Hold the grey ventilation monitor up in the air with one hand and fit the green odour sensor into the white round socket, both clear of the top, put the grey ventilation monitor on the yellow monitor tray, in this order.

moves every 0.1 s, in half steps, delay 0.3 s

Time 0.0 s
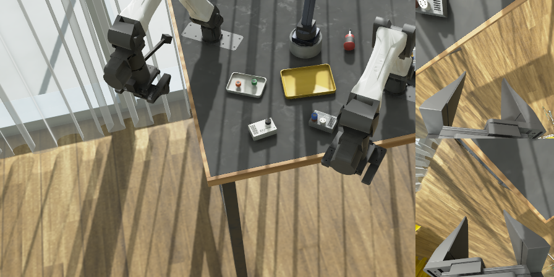C554 R429821534501600503589501455075 L562825468500600501589501455075

hold
R508502500500502497500 L496502504500504500500
R521504500500506497500 L488504513501512499500
R544510502501512493500 L480506528503524494500
R571514499501518487484 L470508543501538493500
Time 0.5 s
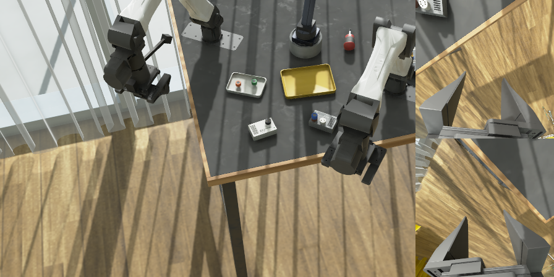C554 R429821534501600503589501455075 L561825468500600501589501455075

R596516498500524482500 L461510559502550491500
R613520500502530480474 L458508567504560490500
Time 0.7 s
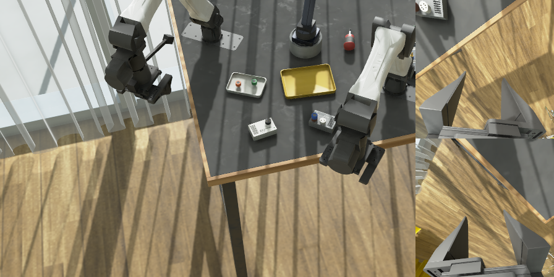C554 R431822534502600504588500453075 L560825469501600502587500451075

R622520508504534477500 L458508570504566487500
R625520516509536475500 L464510570502568486500
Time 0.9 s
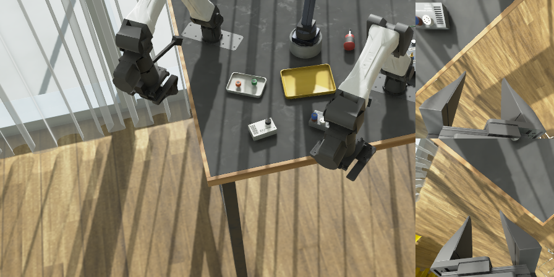C554 R439824534508600504585495447059 L556827474504600503579498439075

R623518528513536477500 L468512571502568486500
R622518538517536478500 L474510571504566487500
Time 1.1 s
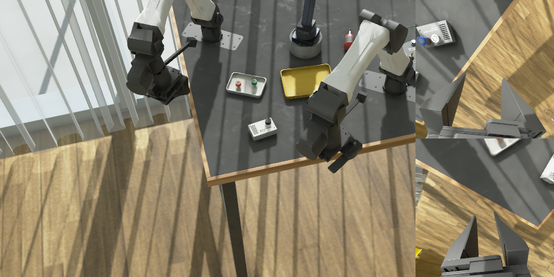C554 R451826535516599504578490438034 L552828481508600503564497423075

R619516548523536478500 L477508571504568487500
R611514557526536477500 L479508568501568487500
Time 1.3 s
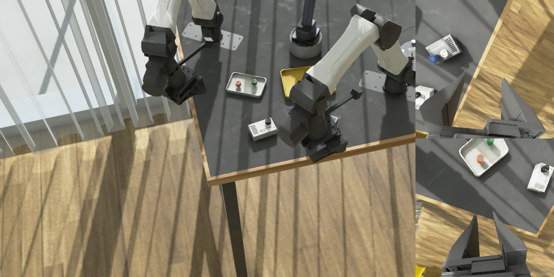C554 R463828537525597505568486428034 L548829488514599502544496410075

R594512557525532482500 L482506565501566487500
R579508555525528485500 L486506563501568487500
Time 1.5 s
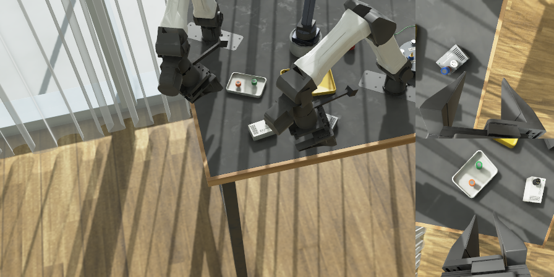C554 R476830541533594508558487419034 L545830496519598500522496403075

R556504542519520488500 L490506556501562487500
R537502531514514494500 L494504546499552489500
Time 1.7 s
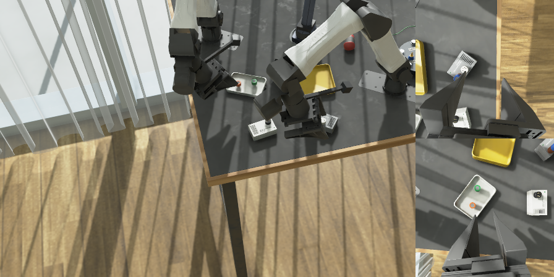C554 R486831547541590513547491412034 L543831503523597496499496400075

R519500517508508497500 L496502531500538492500
L497500521498526496500
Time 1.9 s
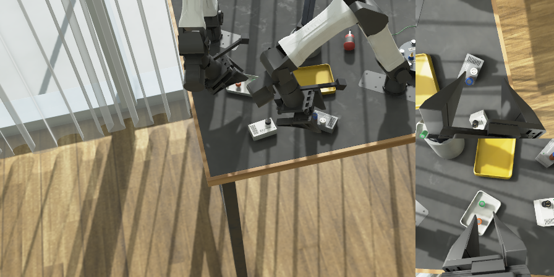C554 R493832552547587516538496408034 L541832509526596491476498403075

L499500513499514499500
hold
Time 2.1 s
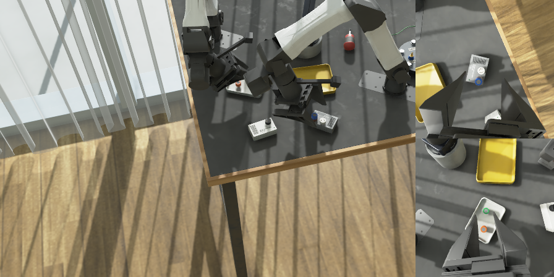C554 R496833554549585518535500406034 L541833514529595487461500408075

hold
hold
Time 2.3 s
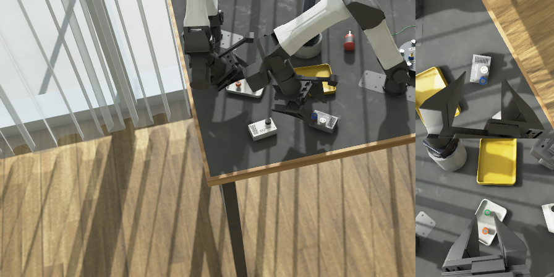C554 R497833555549585519534501406034 L540833516530594485454500411075

hold
R504506501 L496504502497502506500
R507514501499498501500 L496512504498498509500
R507524501499496504500 L496520507495494512500
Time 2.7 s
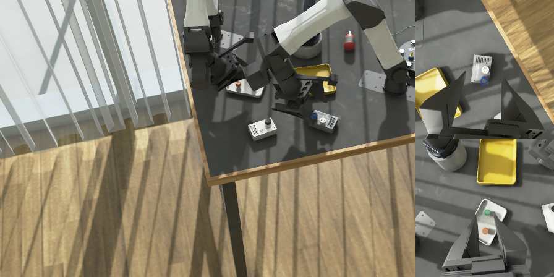C554 R497833555549585519534501406034 L541833516530594485454501411075

R507536501502494507496 L495526509494492513493
R503542503505494507500 L495532509494494513500
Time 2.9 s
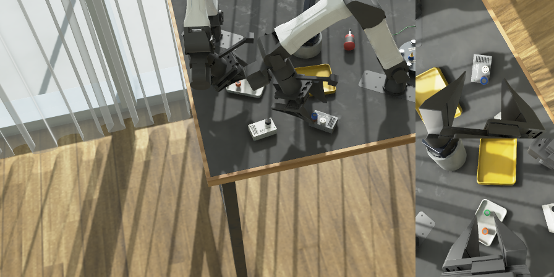C554 R497833555549585518534501406034 L540834517528595485454500411075

R503542503503494506500 L496534504496494510495
R501534501 L497532500497496506500
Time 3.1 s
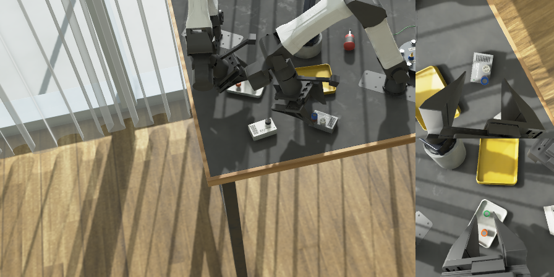C554 R498836555547586518536500407034 L540836517525595484456496410071

R501526501501498501500 L497528500
R501516501 L500526500
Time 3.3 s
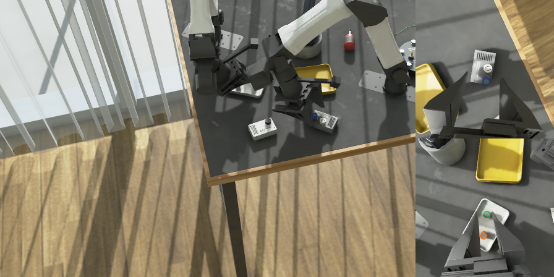C554 R498840555545587521538503407030 L540840518522596483458493409063

L500524500
R500506503 L500516500
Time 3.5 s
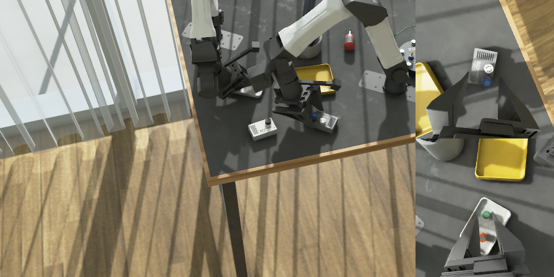C554 R498843555544587521539503408030 L539842518520596482460492409063

L501510501
R500504503
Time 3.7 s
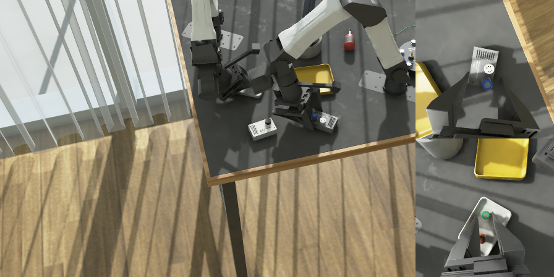C554 R498844555544587521539503408030 L539845518520596482460492409063

hold
hold
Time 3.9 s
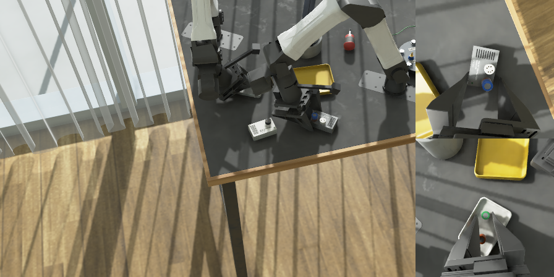C554 R498844555544587521539503408030 L539846518520596482460492409063

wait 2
L501502501
R501502501499500501500 L503502506
R504500498 L503500506501498499500
R504498496 L503498506
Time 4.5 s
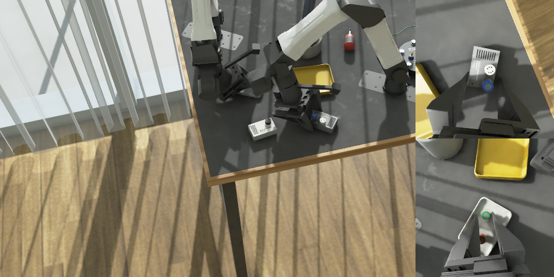C554 R498844555544587521539503408030 L539846518520596482460492409063

R503496494497500503500 L503496508501500501500
R503496494 L503498506
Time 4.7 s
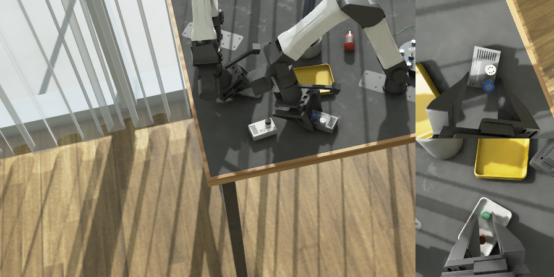C554 R499844555544587521539503408030 L539846519521596483460492409063

L504498504
hold
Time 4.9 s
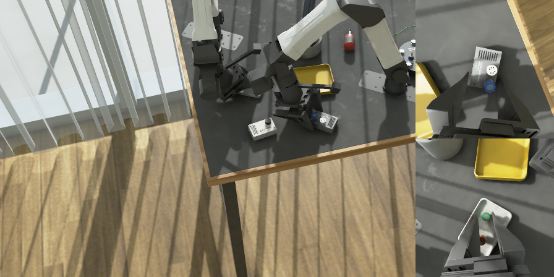C554 R499844555544587521539503408030 L540846519521596483460493409063

hold
hold
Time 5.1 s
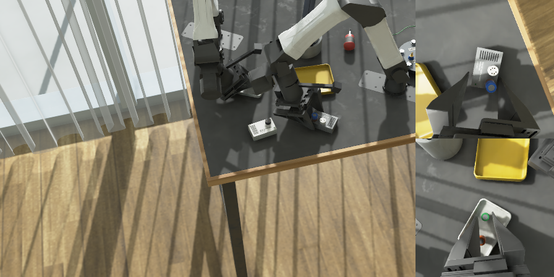C554 R499844555543588521539503408030 L540846520521596483460493409063

hold
R500496494497500500470 L499498504501498501460
L499498504501498501460
R503498497 L497498503500500503460
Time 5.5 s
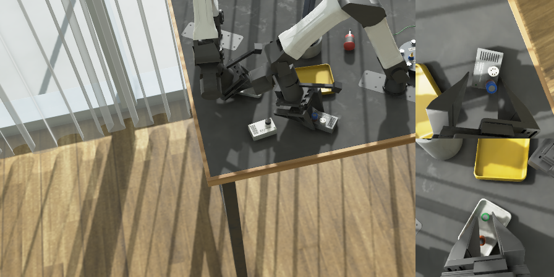C554 R499844555543588521539503408030 L540846519521596483460493409063

L499498501500500503490
L497498503501500501490
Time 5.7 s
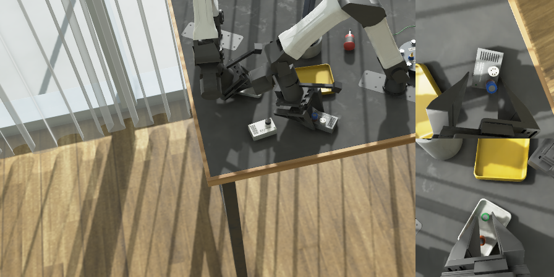C554 R499844555543588521539503408019 L540846520521596484461493408059

L497498503500500500490
L497498503
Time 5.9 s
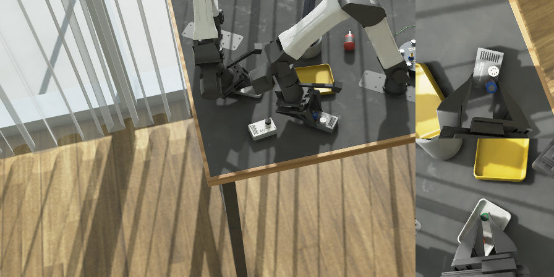C554 R499844555543588521539503408016 L540846519521596484461493408044

hold
R500494497 L499494501
R501486496 L499486501
R503470494 L503474500501504501500
R501452490497496500500 L513458498500510503500
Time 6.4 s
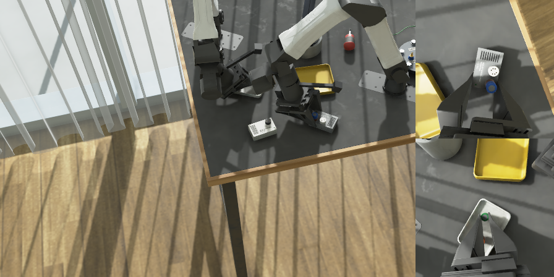C554 R499844555543588521539503408016 L540846520521596483461493408044

R501436487497494500500 L527450497499522504500
R500424482496490499500 L549452496497534503500
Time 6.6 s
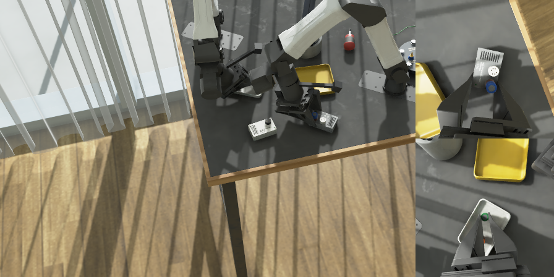C554 R499843554543588521539503408016 L540845520521596484461493408044

R500416476496488499500 L565464499496546502500
R501414469494484497500 L574478505494558500500
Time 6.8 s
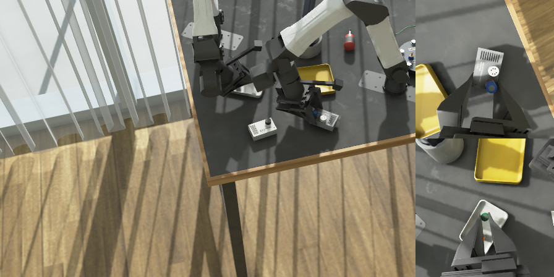C554 R499839554543588521540502408016 L541842520519597483458493410044

R511422467494482497500 L563492511494566500500
R524434465493482499500 L549502517493570502500
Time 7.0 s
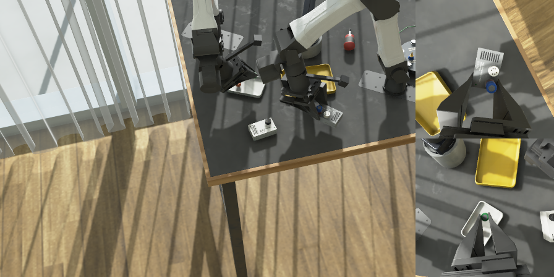C554 R499832552543588521542501409016 L544837519515597481449491414044

R544444467490482499500 L528504525493570502500
R562454470490484499500 L516502533493572499500
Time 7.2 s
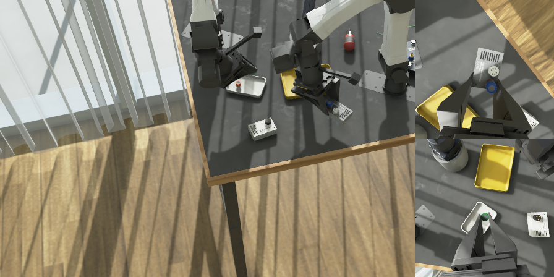C554 R500823549543588521547499412016 L552834520511597477434490426044

R577468483496486499500 L502500542493570499500
R585482498500488500500 L494498551493572502500
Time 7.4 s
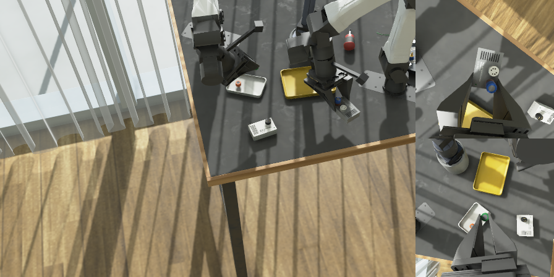C554 R502816545542588521552496415016 L557834523505596474418489444044

R587494511504492501500 L489494560496572502500
R589500518507494501500 L487490569494570500500
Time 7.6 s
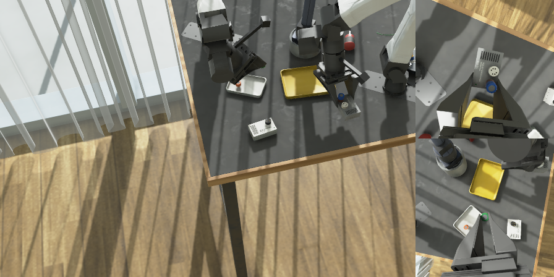C554 R507811542541589520557492418016 L559834526499596471407489465044

R590508522507496501500 L493486577493570499500
R592514526506496503500 L501484582494570497500
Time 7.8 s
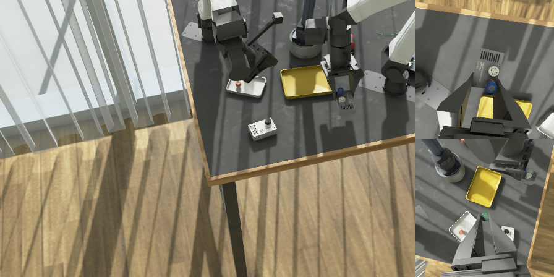C554 R516809541540589521560492421016 L559834532493595471401489489044

R589518529506496503500 L510482582494566497500
R582516528 L515478579494558500500
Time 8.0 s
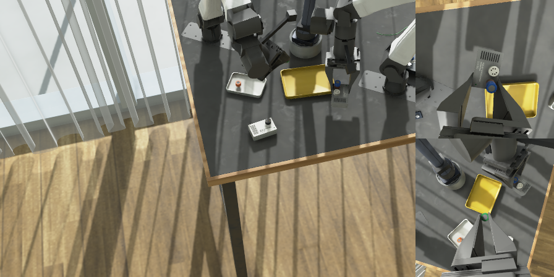C554 R524809543539589524562494422016 L557834539485595473402489513044

R570514530503498500500 L518478567496546502500
R557508530 L515482546499532501500
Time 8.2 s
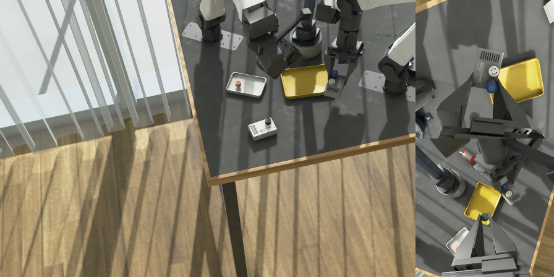C554 R533810546538589526563496423016 L557832548480595476408490537044

R540506525 L511488524497520500500
R524506519 L506492508499508501500
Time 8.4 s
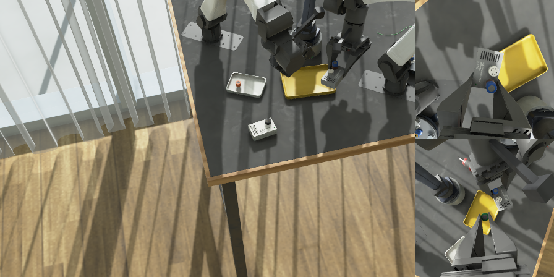C554 R542812549537589528564497423016 L558831556476595479417492556044

R512506514
hold
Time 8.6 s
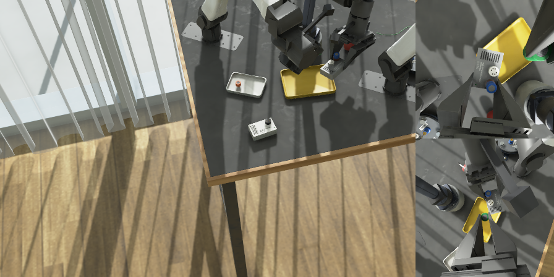C554 R547812552537588528565497424016 L560830562474595481425492566044

hold
hold
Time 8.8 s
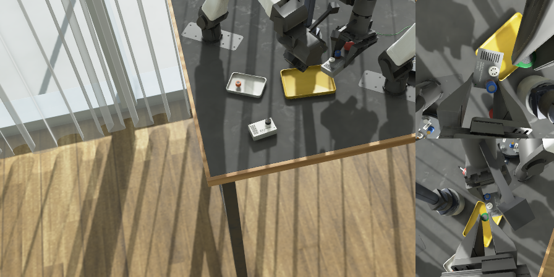C554 R550813554537588528565497424016 L561830563473595482427493568044

hold
hold
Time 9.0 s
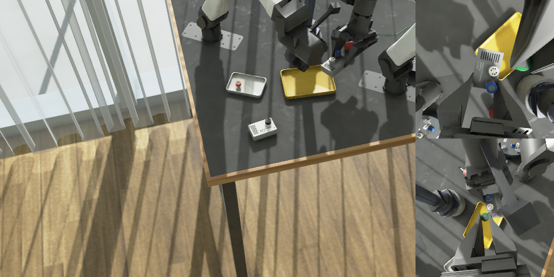C554 R550813554537588529565498424016 L561829563473595482427492568044

R506500503
R509506502500502497500
R511512502498504496500
R511518502498504496500
R516518503497502494500
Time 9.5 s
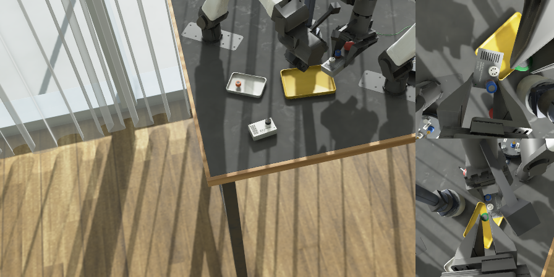C554 R550813554537588529565498424016 L561829563473595482427492568044

R519516503497502494500
R519514503
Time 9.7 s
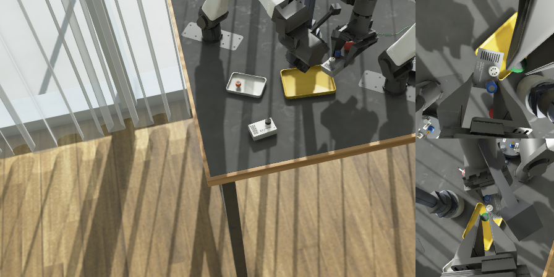C554 R551815554538588528564497423016 L561829563473595482427492568044

R517510502
R516506501
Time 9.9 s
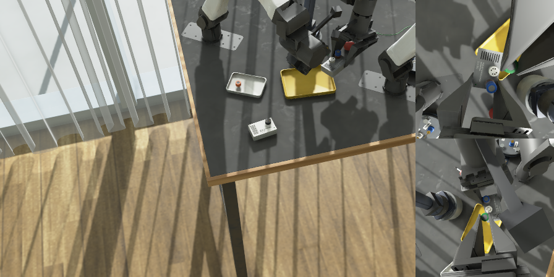C554 R553817555539588527563496422016 L561829563473595482427492568044

R513508501
R510510501501500501500
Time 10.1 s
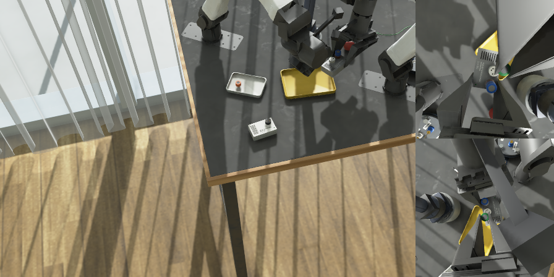C554 R554819555540588526563495422016 L561829563473595482427492568044

R508506500
hold
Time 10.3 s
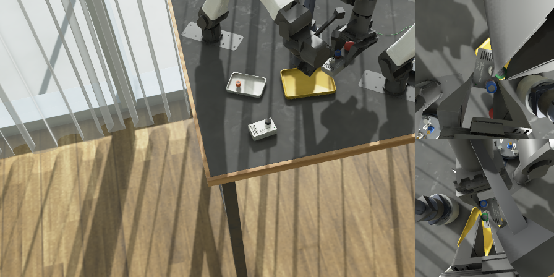C554 R556819555541588526562494422016 L561829563473595482427492568044

hold
hold
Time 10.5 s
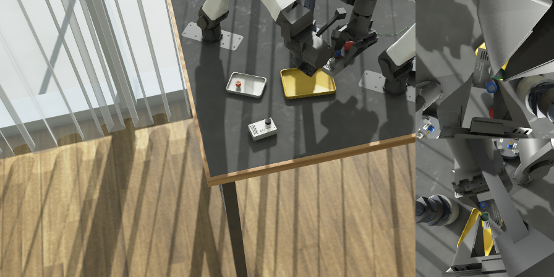C554 R556820555540588526563495422016 L561829563473595482427492568044

hold
hold
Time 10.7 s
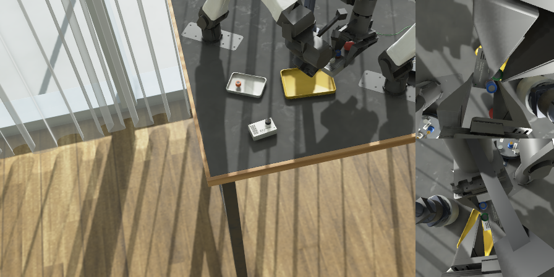C554 R557820555540588526563495422016 L561829563473595482427492568044

hold
R503502500499502499500
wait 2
R500498500
R500500500 L499494499
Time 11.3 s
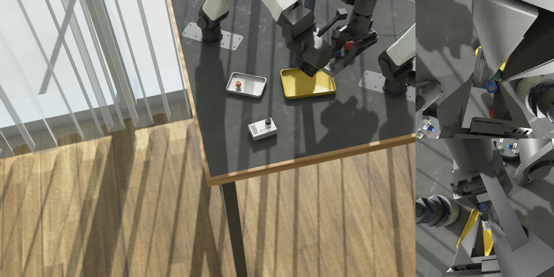C554 R557820555541588526562494422016 L561829563473595482427492568044

R500504503499500501500 L497492497
R499508501 L496490499499500504500
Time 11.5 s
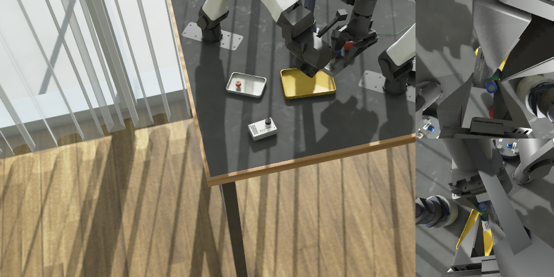C554 R557821555541588526562494422016 L561829563473595482427492568044

R496514499499500504500 L492488500496500507500
R493518502499500507500 L487484499
R492520500 L486484498498500509500
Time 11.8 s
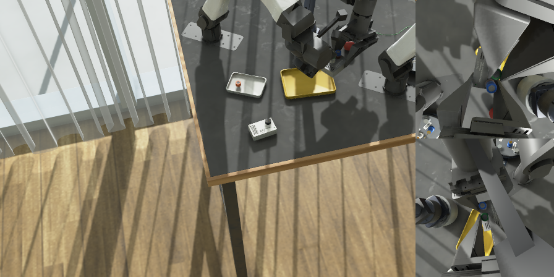C554 R557821555541588526562494422016 L561829563473595482427493568044

hold
hold
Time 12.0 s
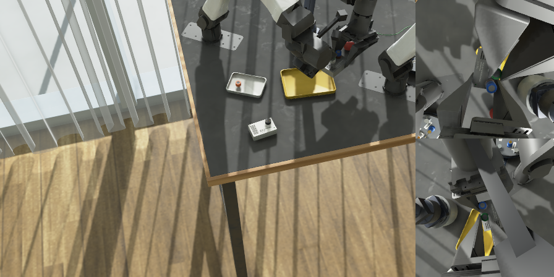C554 R557822555541588526562494422016 L561829563473595481427493568044

hold
R480542501501500517500 L475470491494500519500
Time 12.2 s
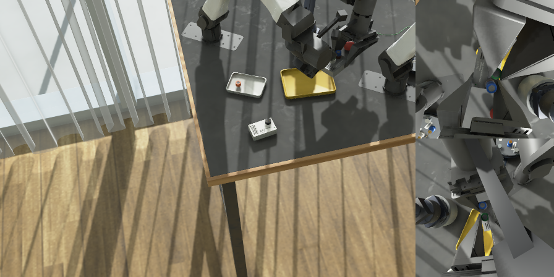C554 R557822555541588525562494422016 L561829562474594480427494568044

R470564503500500527500 L465454485490500526500
R465582506500500533500 L456444480486500533500
R458600505501500538500 L451434477484500539500
R449612508499498543500 L445426477484500545500
R445622510501498547500 L441420476484500548500
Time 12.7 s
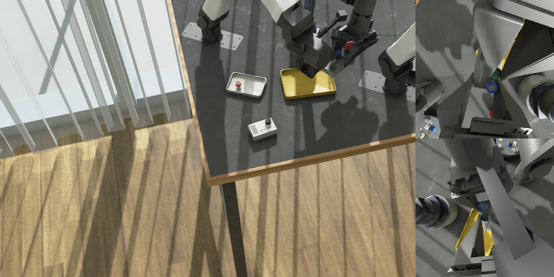C554 R557822555540588525562494422016 L561829562474594479427495568044

R440626510501498550500 L436416475483500549500
R437628510 L435414476483502552500
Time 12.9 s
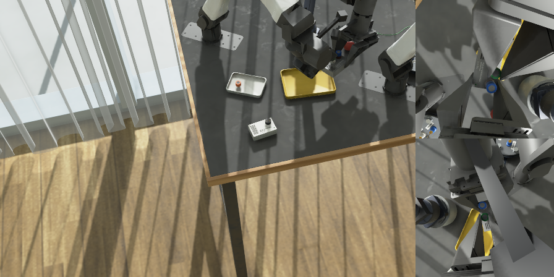C554 R557823555540588525562494422016 L561829561474594478427496568044

R437626513 L437414478
R437626513503498551500
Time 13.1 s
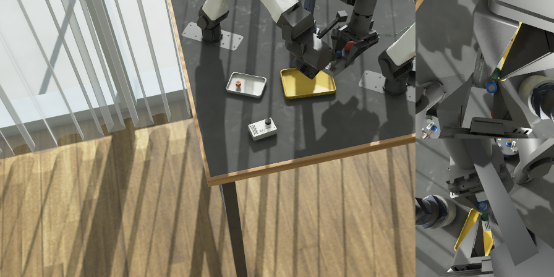C554 R557823554540588524562493422016 L561829561474594477427497568044

hold
hold
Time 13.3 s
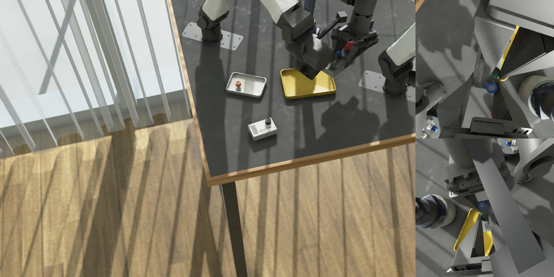C554 R557824554540589524562493422016 L561829560474594476427497568044

hold
R455592511503500538500 L450438490492500539500
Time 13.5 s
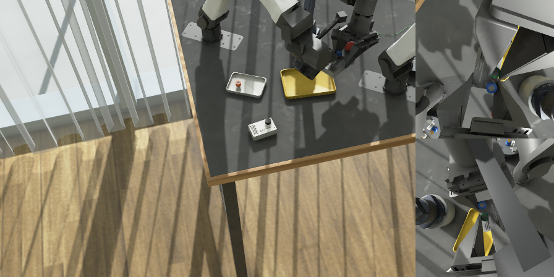C554 R557823554541588523562492422016 L561829561474594478427496569044

R474558508503500524500 L466462502498500526500
R491522510505500510500 L482484511505500512500
R503490511504498498500 L497502516509500502500
R506482511503498494500 L501504514510498498500
L503504508506498497500
R504490504500500497500 L502498504501500499500
R499498501499500501500 L499494501500498503500
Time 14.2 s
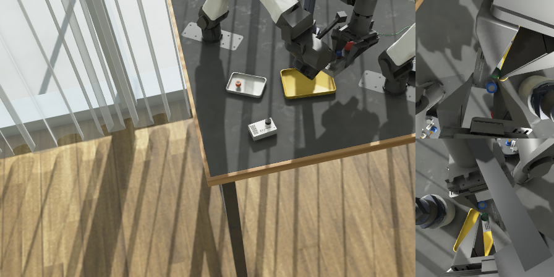C554 R557823555541588524562492422016 L561829562473594481428494569044

R499500501 L499494504
hold
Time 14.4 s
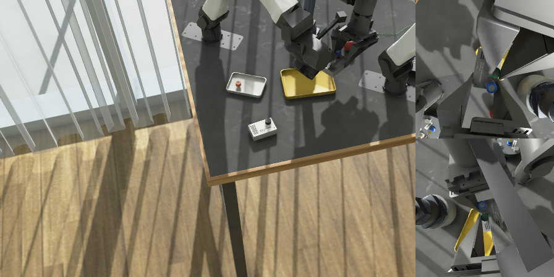C554 R557823555542588525562493422016 L561830563473595482428493569044

hold
R499498501500500503510
R499500501500500503509
hold
R499500499 L497494503
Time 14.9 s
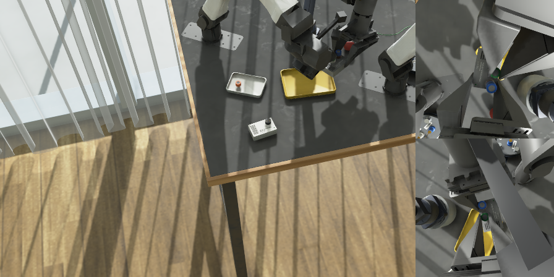C554 R557823555542588525562493422016 L561829563473595481428493569044

hold
hold
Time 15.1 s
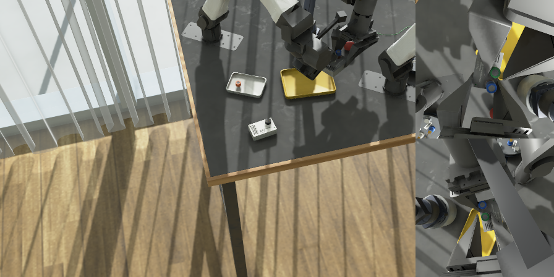C554 R557823555541588525562493422025 L561829563473595481428493569044

R500500500
R500498497
R497492494
R495484493
R482478487
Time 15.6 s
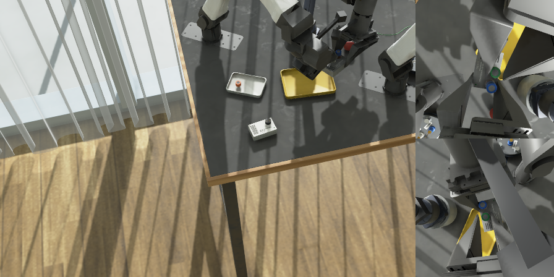C554 R557823555541588525562493422025 L561829563473595481427493568044

R466474475 L496496502
R443470468 L490498496
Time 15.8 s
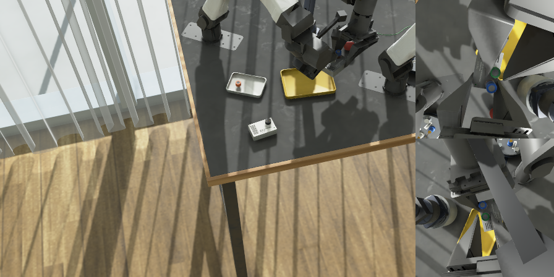C554 R557822555541588525562493422025 L561829563473595481427493568044

R422468462 L482504487503498500500
R405466471499502499500 L470512473506500500500
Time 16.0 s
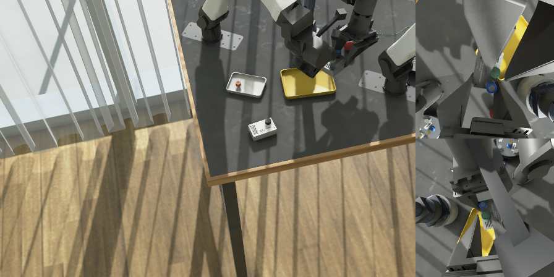C554 R556820554541588525562494422025 L561829563473595481427493568044

R393464487 L458518460506502503500
R396470520499502499500 L451522459504508504500
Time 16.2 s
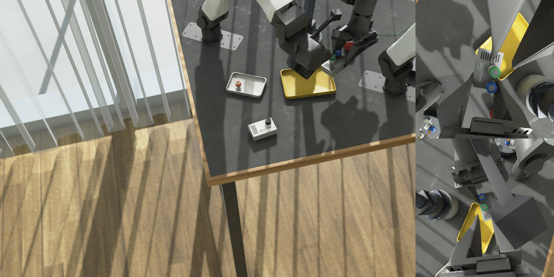C554 R550817550540588525562494422025 L560829563473595482427492568044

R411484551 L447522466503518506500
R432502573500502500500 L451518483500528506500
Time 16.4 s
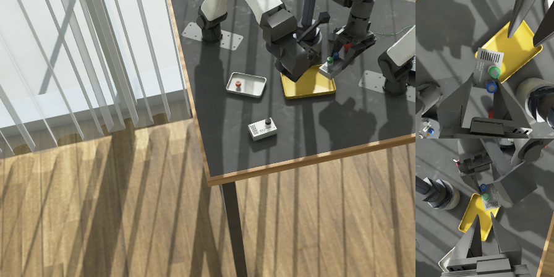C554 R541815547540588525561495421025 L558830560473595483427492568044

R455518583 L460512499497532506500
R474524576 L471510511497528503500
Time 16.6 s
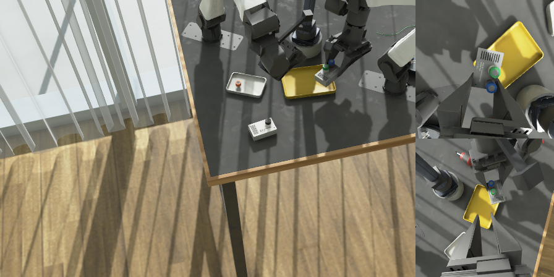C554 R531812548541588524561493421025 L553833555472595485428490569044

R487522556 L481506515499522501500
R495514533 L489502515494524500500
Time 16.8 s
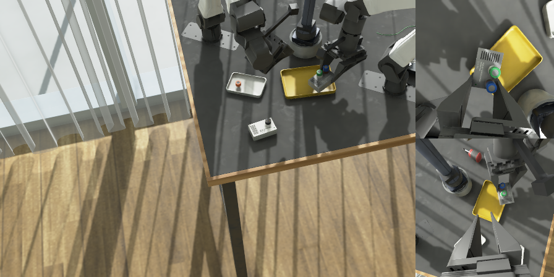C554 R523812554541588524560493420025 L549835553469594487435489575044

L492500512
hold
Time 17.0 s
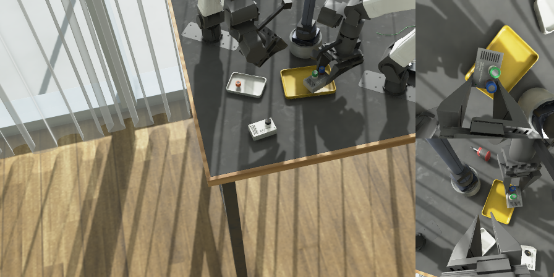C554 R520814562541588524560494420025 L546836554467594490440488579044

R500500503
hold
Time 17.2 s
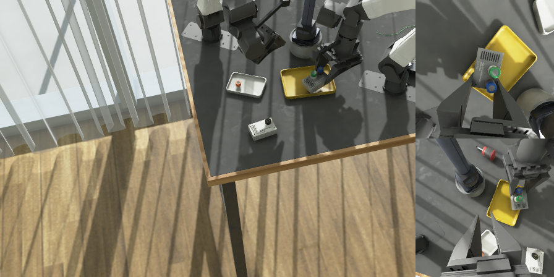C554 R520816566541588524560494420025 L545836554467594491440486579044

hold
hold
L491498513493522502500
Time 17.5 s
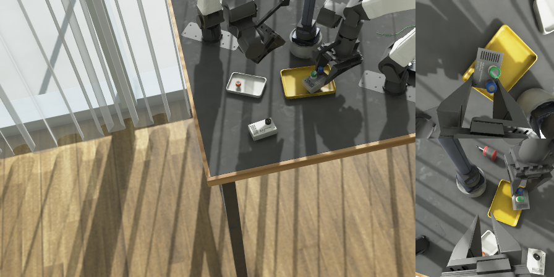C554 R520816566541588524560494420025 L545836554467594491440486579044

L488498516493520502500
L486500522492516503500
L484502523493512505500
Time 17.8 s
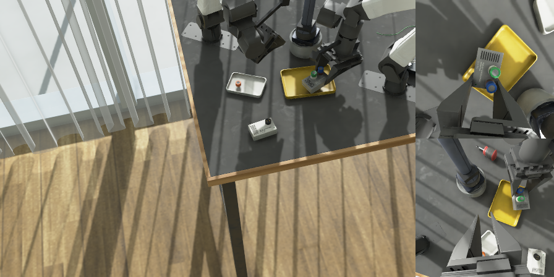C554 R520816566541588524560494420025 L545836554467594491440486579044

L484502523496506504500
L484502518497500506500
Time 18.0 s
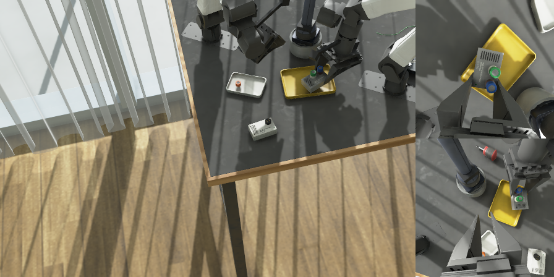C554 R520816566541588524560494420025 L545837555466594491441487580044

L488506513
L493510507
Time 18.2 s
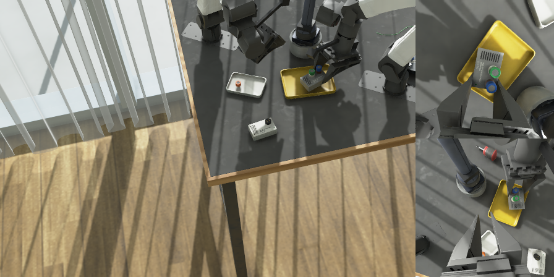C554 R520816566541588524560494420025 L544838558466593490444488582044

L496514502
L499516499
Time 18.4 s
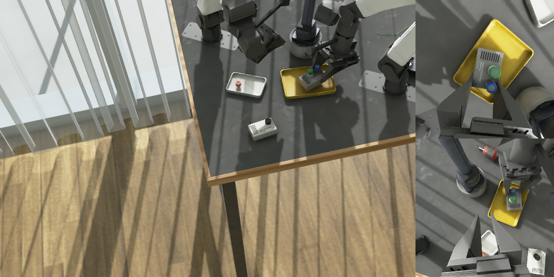C554 R520816566541588524560494420025 L543838559465593489444489582044

L499510499
L497506497
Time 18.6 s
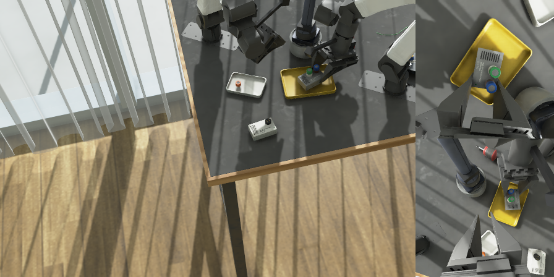C554 R520816566541588524560494420025 L543840560465593489444488582044

hold
hold
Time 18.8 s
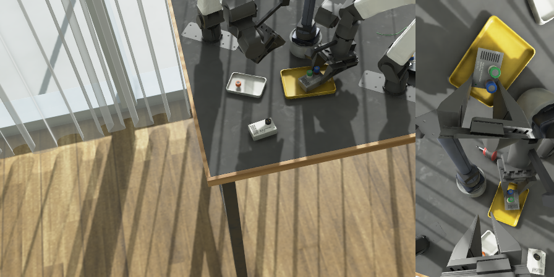C554 R520816566541588524560494420025 L543841560464593489444488582044

hold
L499504499500500500516
hold
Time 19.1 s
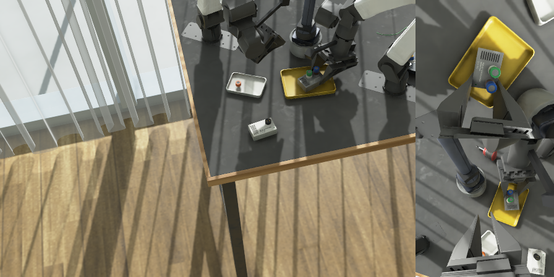C554 R520816566541588524560494420025 L543841560464593489444488582044

L500506500
hold
hold
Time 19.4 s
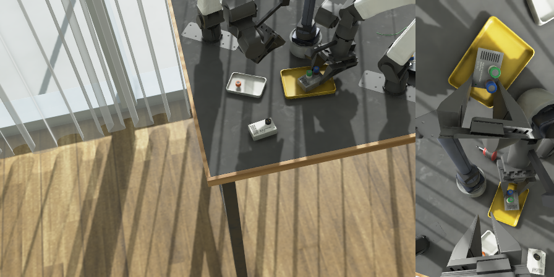C554 R520816566541588524560494420025 L543841559464593489444488582051

hold
L501502499
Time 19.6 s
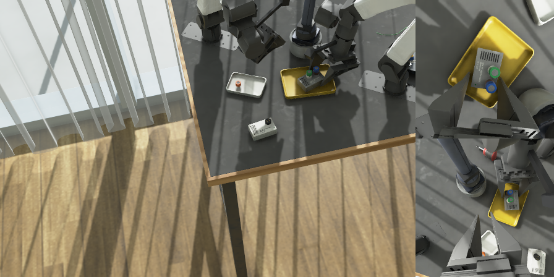C554 R520816566541588524560494420025 L543841560464593490444487582060

L501498499
L500488497
L499474499
L499454501
L501436501
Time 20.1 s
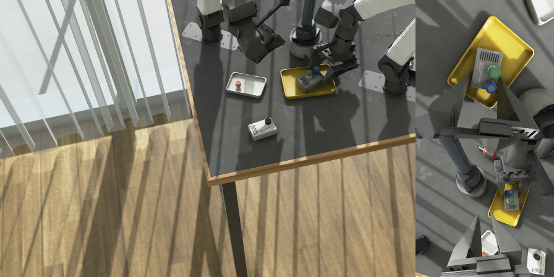C554 R520816566541588524560494420025 L543841560464593490444487582060

L506426497
L510424492
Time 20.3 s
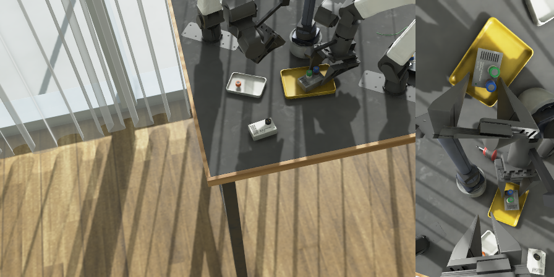C554 R520816566541588524560494420025 L543839559464593489444488582060

L511434491
L511450494
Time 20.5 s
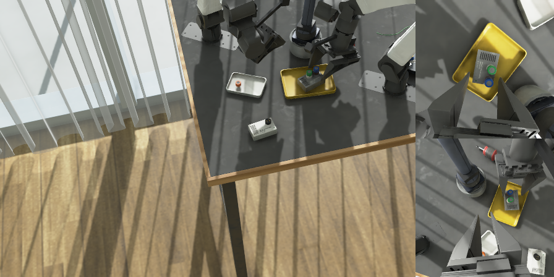C554 R520816566541588524560494420025 L543834560464593489444488582060

L510468495
hold
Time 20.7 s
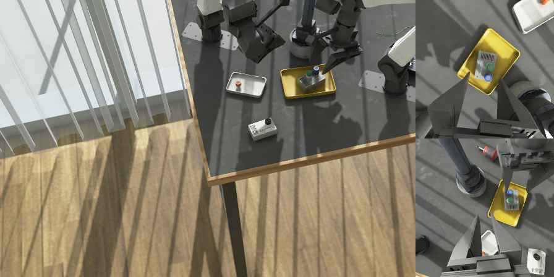C554 R520816566541588524560494420025 L544826559464593489444488582060

hold
hold
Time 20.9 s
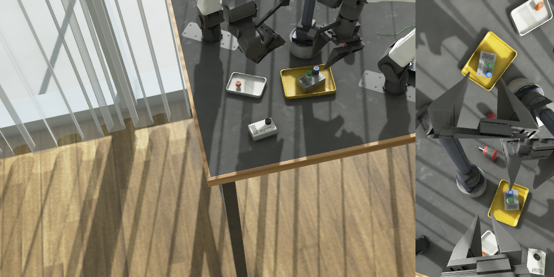C554 R520816566541588524560494420025 L545821559464593489444488582060

hold
hold
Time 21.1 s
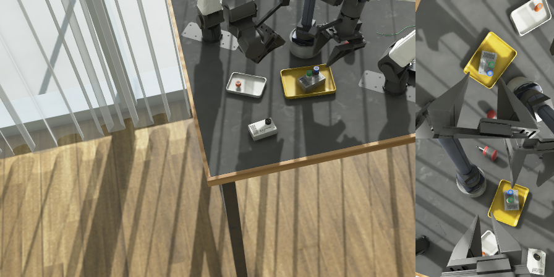C554 R520816566541588524560494420025 L545820558465593489444488582060

hold
hold
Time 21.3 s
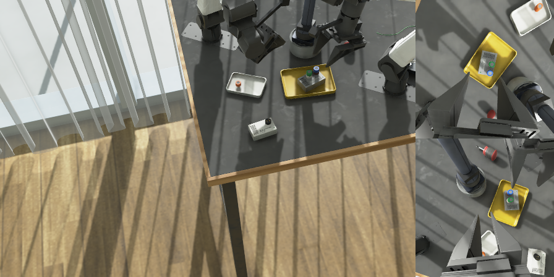C554 R520816566541588524560494420025 L545820558465593489444488582060

hold
hold
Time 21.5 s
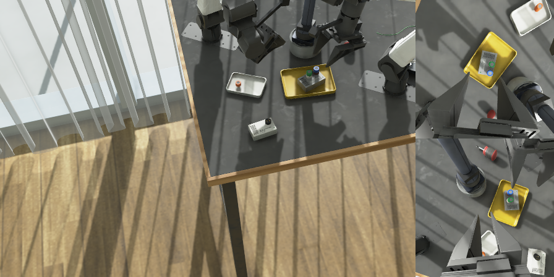C554 R520816566541588524560494420025 L545820558465593489444488582060

hold
hold
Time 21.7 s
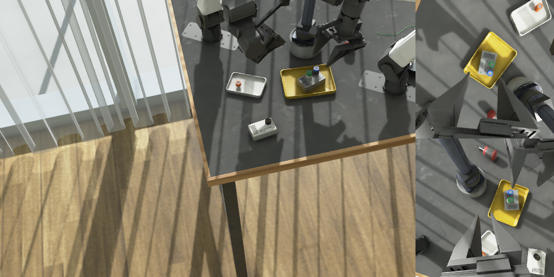C554 R520816566541588524560494420025 L545820558465593489444488582060

hold
hold
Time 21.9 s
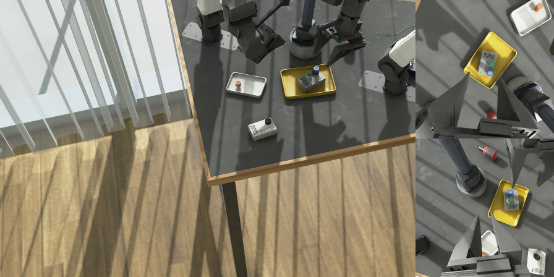C554 R520816566541588524560494420025 L545820558465593489444488582060

done
